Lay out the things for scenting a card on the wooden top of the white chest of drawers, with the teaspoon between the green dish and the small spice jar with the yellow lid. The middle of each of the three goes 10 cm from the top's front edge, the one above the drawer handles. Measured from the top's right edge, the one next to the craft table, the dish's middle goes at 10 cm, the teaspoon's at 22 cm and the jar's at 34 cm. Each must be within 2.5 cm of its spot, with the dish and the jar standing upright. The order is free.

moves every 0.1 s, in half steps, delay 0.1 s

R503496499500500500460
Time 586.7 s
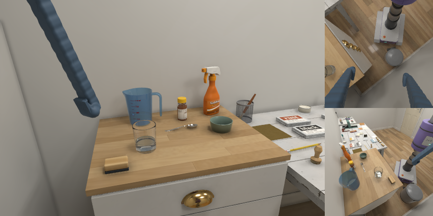C521 R443539330500600500445500417190e493352281

R506498508500500500460
R512498521500500500460
R523500544501498503460
R537502567501498503460
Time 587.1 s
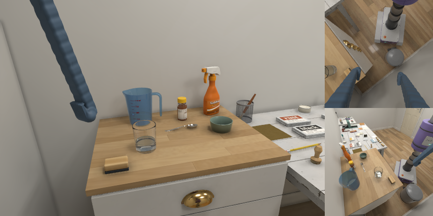C521 R445540334500600500445500417144e494352282

R546504583501498503460
R550506591502498501469
R551506593504498501500
R551506593504498501500
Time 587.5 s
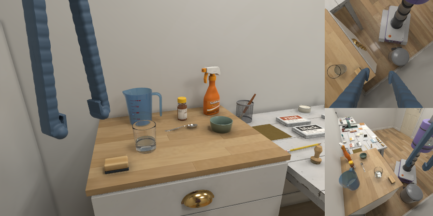C521 R454541353498600500446499416078e499355292

R554506592504498501500
R550506595
R549506592506498500500
R551508593506496502500
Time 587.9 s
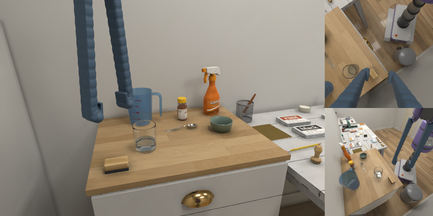C521 R466543373496600500448498415078e506361304

R551508593
R551508593504498501500
R549508592
R551508593506498500500
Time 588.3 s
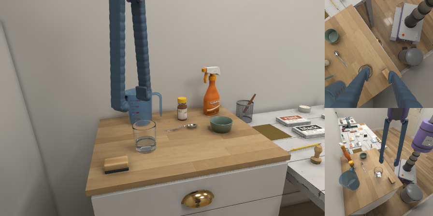C521 R475545392495600501449498414078e513368316

R551508593506496502500
R551508593
R550510595506498502500
R548512594506498502500
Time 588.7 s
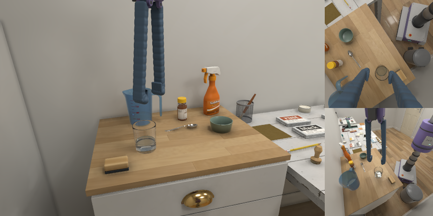C521 R488548415493600502452498413078e520378328

R551510593506498502500
R551512593506498502500
R549514592506498502500
R549514592506498502500
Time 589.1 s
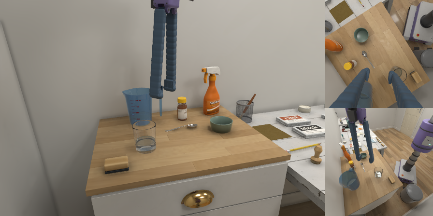C521 R499551436492600503453499412078e527391339

R549518592506498502500
R549520592506498502500
R548522588504498501500
R544524582504498501500
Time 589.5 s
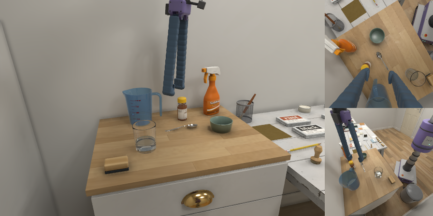C521 R509555456490599503455499411078e534411351

R537528567506498502500
R523526544
R511516523
hold
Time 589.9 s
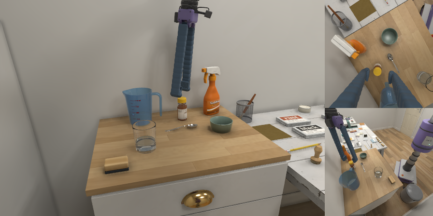C521 R516562469489599504456499410078e539433359

R501498503
hold
hold
hold
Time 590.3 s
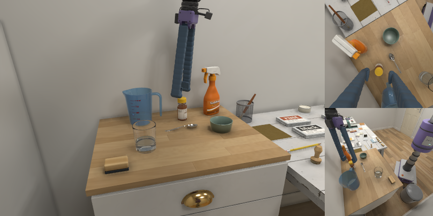C521 R516562469489599505456500410078e539434359

hold
R501492498
hold
hold
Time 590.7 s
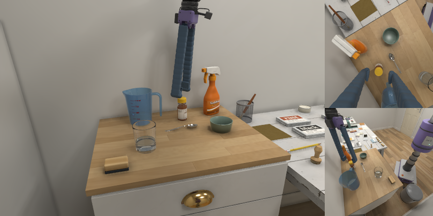C521 R516562469489599505456500410078e539433359

hold
R504508499
R506520500
R506536500
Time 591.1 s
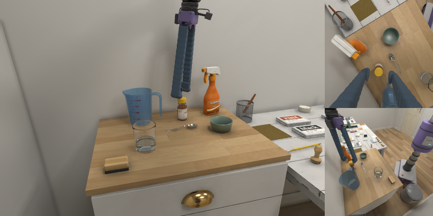C521 R516563469489599505456500410078e539433359

R504548499
R503558499
R502560501
R502550501
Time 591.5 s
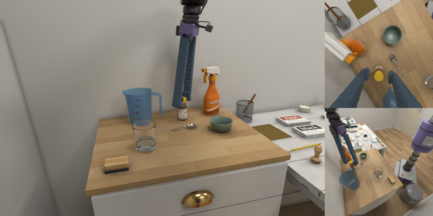C521 R517575469489599505456500410078e539439360

R501534498
R501520498
R501512498
hold
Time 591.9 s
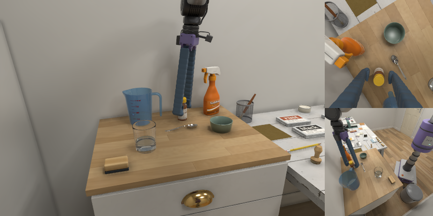C521 R517583469489599505456500410078e539445361

R503498499
hold
R500498500500500500460
R500496500500500500460
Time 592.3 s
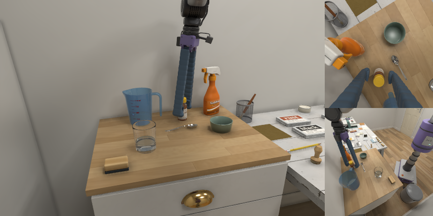C521 R517583469489599505456500410078e539445361

R501496498500500500461
hold
hold
hold
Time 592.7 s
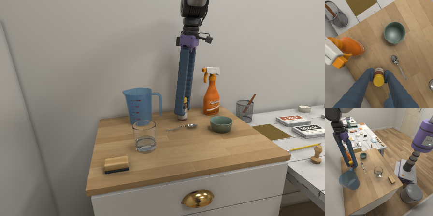C521 R517583469489599505456500410042e539445361

hold
R500488500
R500478500
R503466499
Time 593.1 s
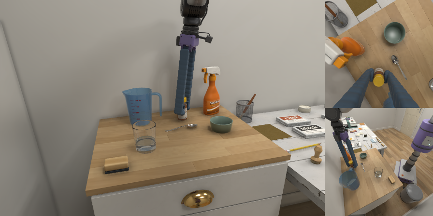C521 R517582470489599505456500410042e539445361

R503460499
R503462499
R501472498
R501486498
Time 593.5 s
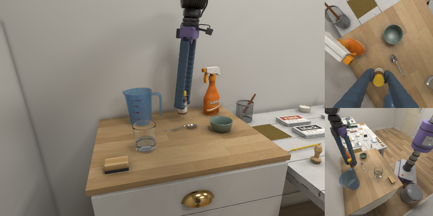C521 R517575470489599505456500410042e539440361

hold
hold
hold
R500486487500498500500
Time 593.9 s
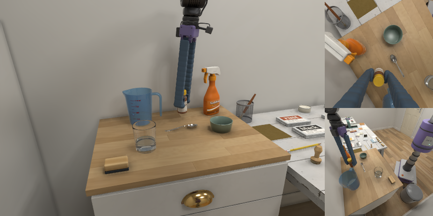C521 R517574469489599505456500410042e539440360

R497480472500496500500
R494476449500494500500
R491480432500494500500
R489484418498492499500
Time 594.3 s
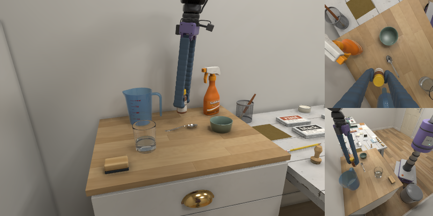C521 R516572462489599506459501409042e539428358

R488490405496490499500
R485496400496490501500
R484498397496490501500
R484500396496490501500
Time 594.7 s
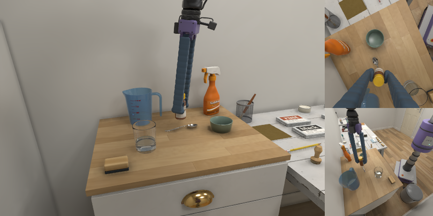C521 R513571442488599506465502406042e537405349

R484502396494490498500
R484508396494488498500
R486512398496488501500
R486518403496490501500
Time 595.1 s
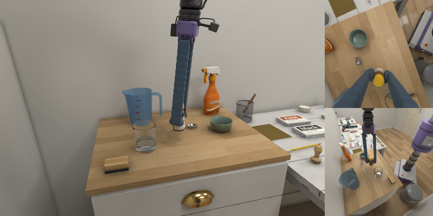C521 R509573419489599505473502404042e534391341

R488522410496490501500
R489528431496492499500
R493528458496494499500
R497526478
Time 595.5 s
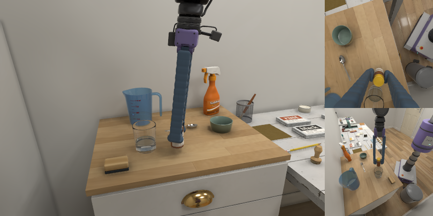C521 R506579402489599504479501402042e531386337

R501518490
R501508498499500502532
R502500501
R503498499
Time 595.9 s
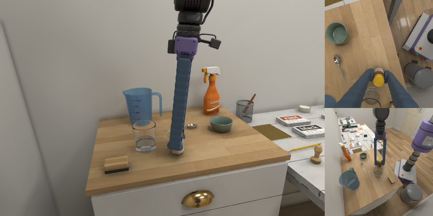C521 R506583400488599502480500402047e530389338

hold
hold
hold
hold
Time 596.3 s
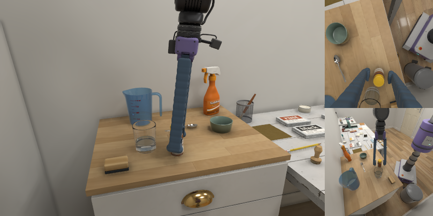C521 R506583400488599502480500402074e531389338

hold
R500482500
R500462500
R501436498
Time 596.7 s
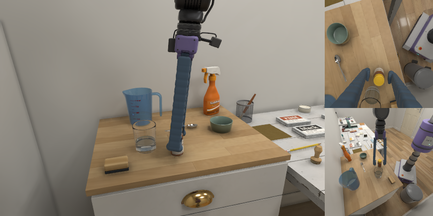C521 R506581400488599502480500402074e531388338

R502420501500496500500
R504422514501486498500
R508434532499476497500
R511456556497468497500
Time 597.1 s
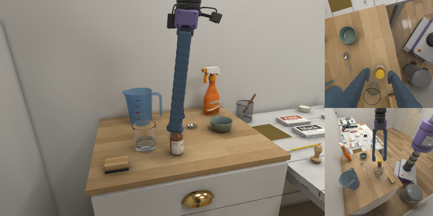C521 R506565402489599502488501401074e532378331

R516474579499466496500
R518492590500472494500
R519506595502476494462
R521522596504482495500
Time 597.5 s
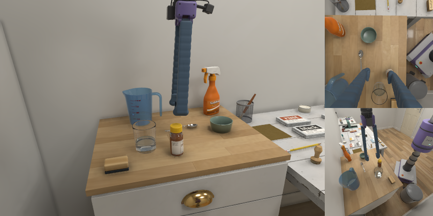C521 R510560419493600498511499401074e533386337

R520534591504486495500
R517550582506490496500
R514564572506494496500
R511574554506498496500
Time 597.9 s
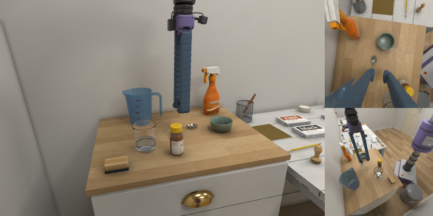C521 R514570438497600497521498402036e533406349

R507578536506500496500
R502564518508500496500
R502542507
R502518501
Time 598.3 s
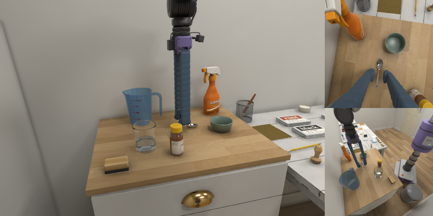C521 R515585445500600499522499402036e531424355

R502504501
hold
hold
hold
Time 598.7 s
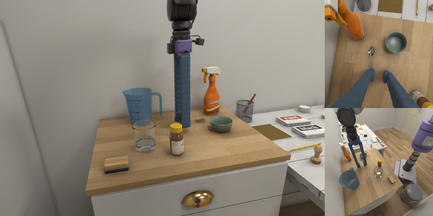C521 R515587446500600500522500402036e531424355

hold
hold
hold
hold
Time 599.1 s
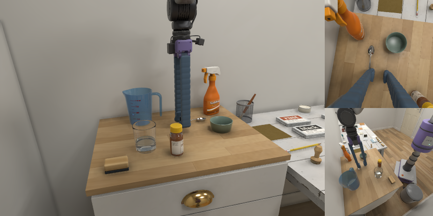C521 R515587446500600500522500402036e531424355

hold
hold
hold
R504482501
R509468510
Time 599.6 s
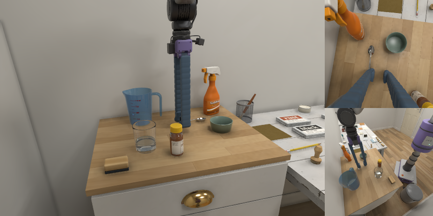C521 R515587446500600500522500402036e531424355

R526460530
R543468548498498499500
R548496558
R547522556
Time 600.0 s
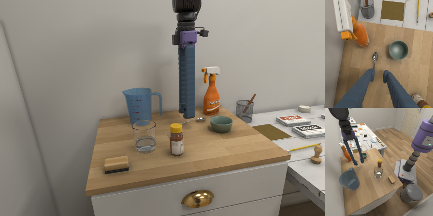C521 R522580454500600499522499403036e534426357

R532534538
R515530518
R505516504504498499500
hold
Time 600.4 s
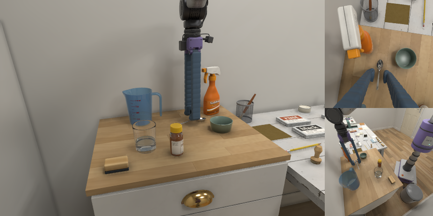C521 R527586461500600499522499403036e539443361

hold
hold
R500498500500500500484
R500502500
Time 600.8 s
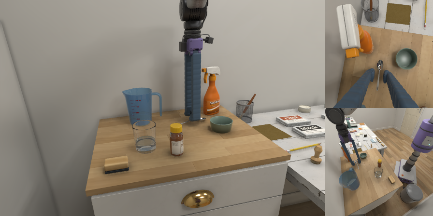C521 R527587461500600500523500403036e538441361

R501506498500500500474
R499508496
R499506496
R501506498
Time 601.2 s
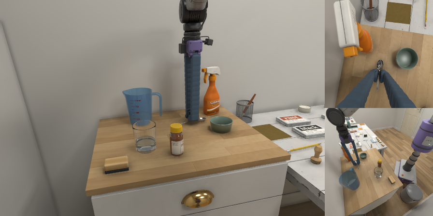C521 R527589460500600500523500403008e538442361

R500508500
R500508500
R502508501
R503508499
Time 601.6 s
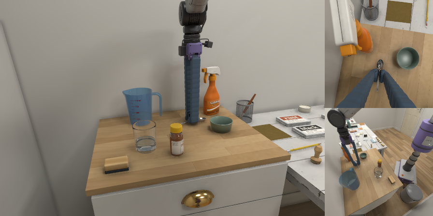C521 R527591460500600500523500403008e538444361

R501508498
R501496498
hold
hold
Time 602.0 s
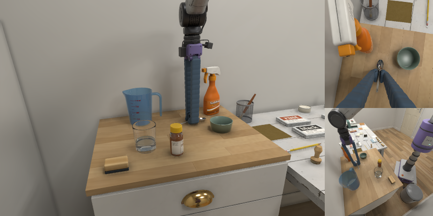C521 R527592460500600500523500403008e538444361

hold
hold
hold
R508496501
R514498503
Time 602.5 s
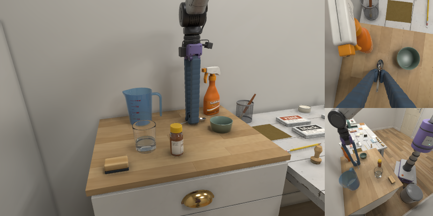C521 R527592460500600500523500403008e538444361

R510498501
R504498499500500500495
R501498498500500500492
hold
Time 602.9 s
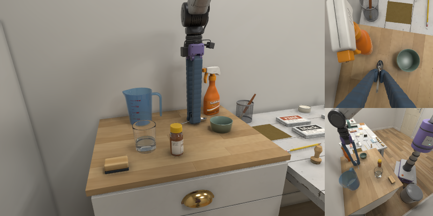C521 R528592461500600500523500403005e539445361

hold
R501496498
R501490498
R500480500
R502468501
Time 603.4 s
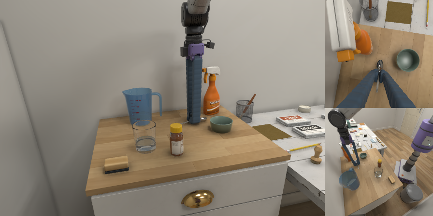C521 R528592460500600500523500403004e539444361

R503460499
R501462498
R500472500
R501488498
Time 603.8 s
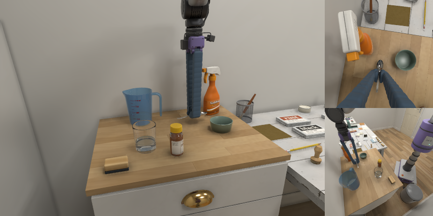C521 R528584461500600500523500403004e539439360

hold
hold
hold
R501490498500506500500
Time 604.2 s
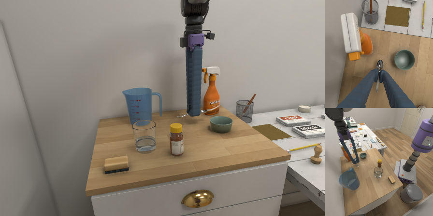C521 R528583460500600500523500403004e539439360

R503480492500512500500
R504472480500520500500
R506470468500528500500
R507474460500532500500
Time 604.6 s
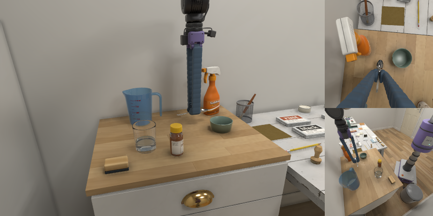C521 R529581459500600500517500401004e539433359

R507478454498534499500
R506484449496536499500
R506486449496536501500
R508490450497534501500
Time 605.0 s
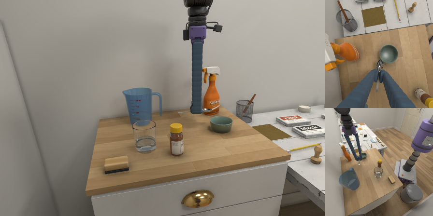C521 R530576449500600501488501401004e540418354

R508492450498534499500
R508494450498536499500
R506496449498534499500
R506498449498534499500
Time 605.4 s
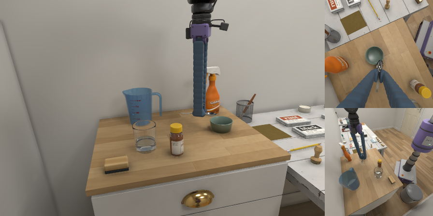C521 R531575438500600501462501408004e541406350

R508498450496534499500
R508500450496534501500
R508504450497534501500
R506506449498536499500
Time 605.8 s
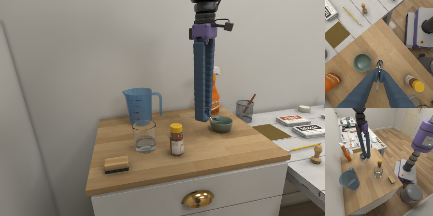C521 R533576427500600501439500421004e541399346

R506508449498536499500
R508512452498534499500
R507512454498534499500
R507516454498534499500
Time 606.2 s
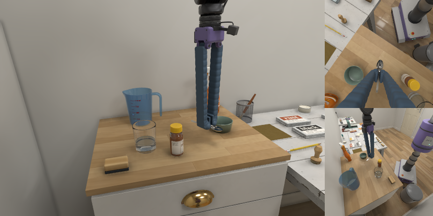C521 R534578418500600501422501438004e542393343

R506522456498534499500
R506528462498534499500
R506532470497534501500
R503532480498530499500
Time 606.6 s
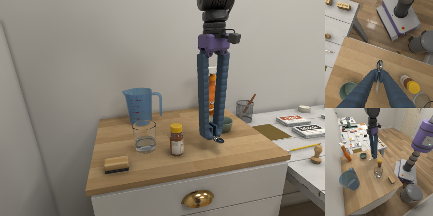C521 R536584407500600500407500463004e542392342

R502528488500524500500
R500522494500514500500
R501514498502504501524
R502504501
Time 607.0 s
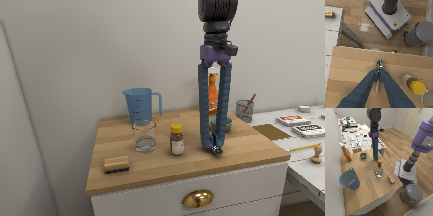C521 R536590404500600500402500480004e542396344

R501498498500500500500
hold
hold
hold
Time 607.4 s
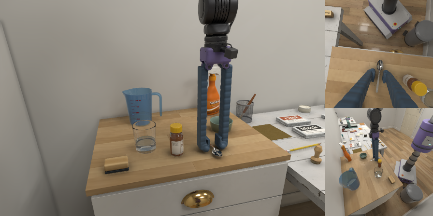C521 R536591404500600500402500481030e542396345

R502482501
R502464501
R506440508
R511426518
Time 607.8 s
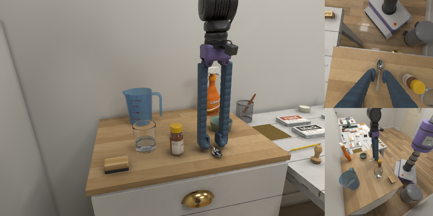C521 R536588405500600500402500481030e542394343

R521426539
R530436554500500500540
R538450570500500500540
R542466577500500500540
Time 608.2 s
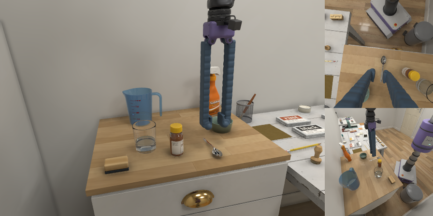C521 R539574411500600500402500481031e545388340

R544486582500500500540
R544504582500500500540
R538522574502500501526
R533536560
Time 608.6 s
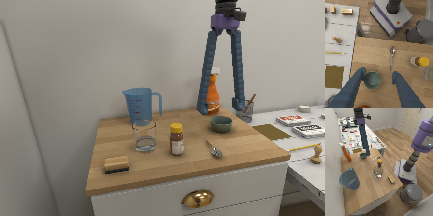C521 R549569430500600498402499481114e552398346

R521538537
R509530516
R503512503
hold
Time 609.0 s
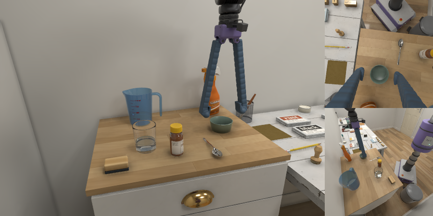C521 R554577439499600498402499481122e555410352

R500498500
hold
R500500500
R499508497
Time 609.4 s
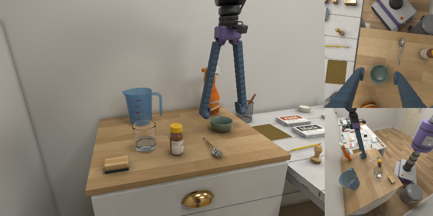C521 R554578439500600500402500481122e554409352

R497516497
R497526497
R498534499
R500532500
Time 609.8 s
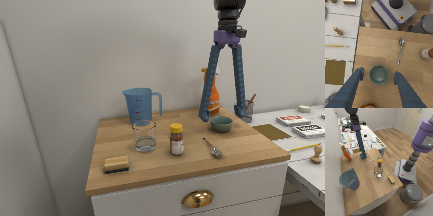C521 R553582439500600500402500481122e554412353

R500526500
R501518498
R503510499
hold
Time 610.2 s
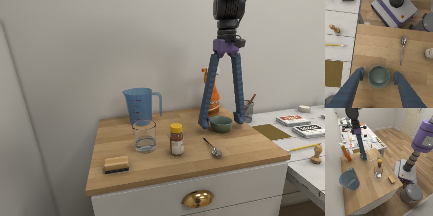C521 R553588439500600500402500481122e554416355

R500498500
hold
R500498500500500500460
R503498499500500500460
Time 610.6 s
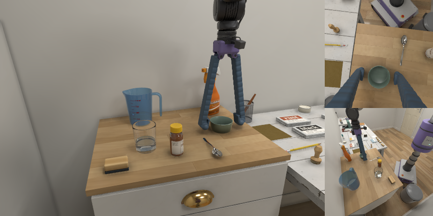C521 R553589439500600500402500481122e554416355

R503496499500500500460
R501496498500500500480
hold
hold
R500496500
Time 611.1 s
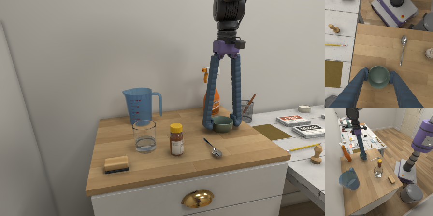C521 R553589439500600500402500481087e554416355

R500488500
R500480500
R503468499
R503462499
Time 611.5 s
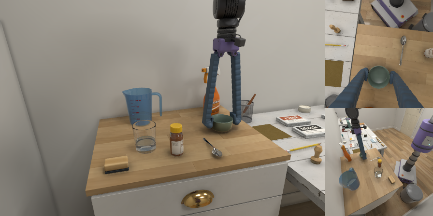C521 R553586439500600500402500481087e554415354

R501466498
R501476498
R500486500
hold
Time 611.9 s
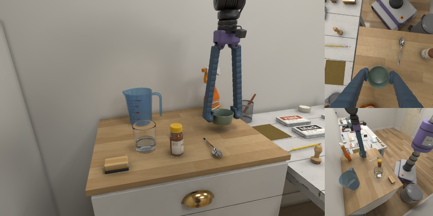C521 R553580439500600500402500481087e554411352

hold
hold
hold
R505486491
R510478478
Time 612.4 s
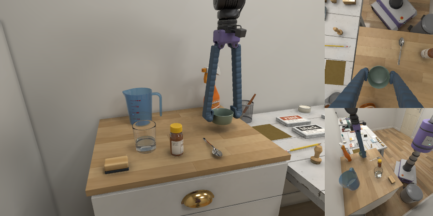C521 R553580439500600500402500481087e554411352

R520480454
R531488434
R536500419
R538512413
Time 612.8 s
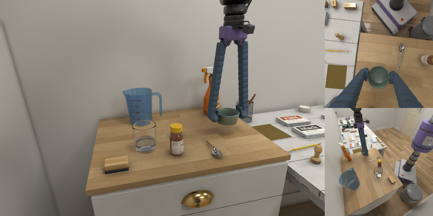C521 R557578430500600501402500481087e556401348

R534526425
R527534439
R517534461
R509532480
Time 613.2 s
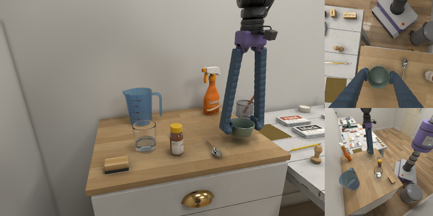C521 R564583414499600501402499481087e561394344

R502522494
R501514498501500498527
hold
R501500498
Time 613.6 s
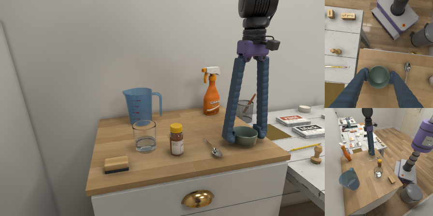C521 R565589412500600500402500481088e562398346

hold
hold
hold
R500478500
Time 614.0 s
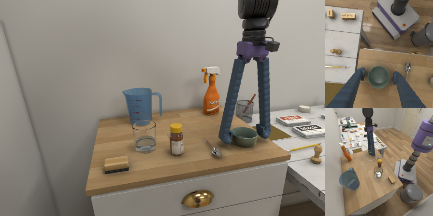C521 R565589411500600500402500481114e561398346

R500458500
R501432496
R502416494
R502404494
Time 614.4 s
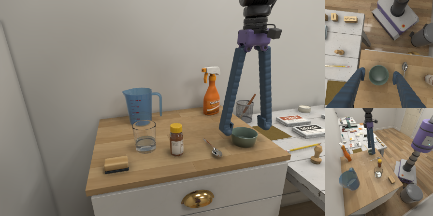C521 R565579411500600501402500481114e561392342

R501400492
R503400486
R504404480
R506412475
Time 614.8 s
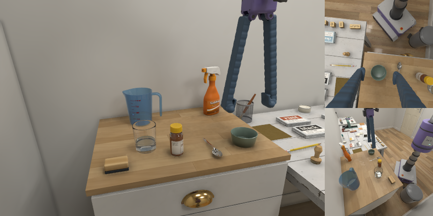C521 R566557409500600501402501481114e561377332

R506424468
R506454470
R506482477
R504498487
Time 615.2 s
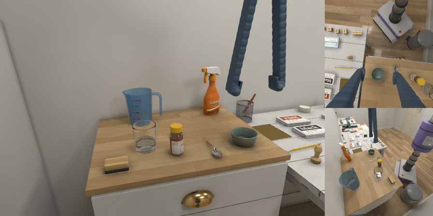C521 R567544403500600501402501481114e561366323

hold
hold
hold
hold
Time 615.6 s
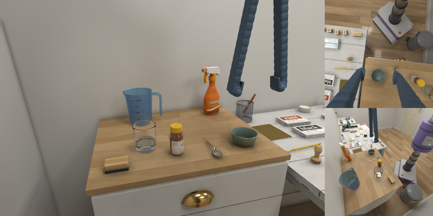C521 R567544402500600500402500481114e561366322

hold
hold
hold
hold
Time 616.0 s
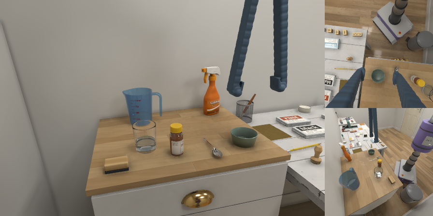C521 R567544402500600500402500481114e561366322

hold
hold
hold
hold
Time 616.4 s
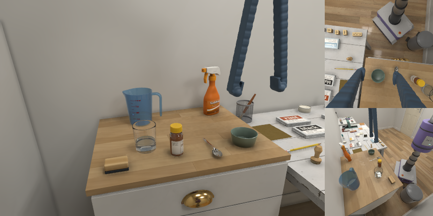C521 R567544402500600500402500481114e561366322

done
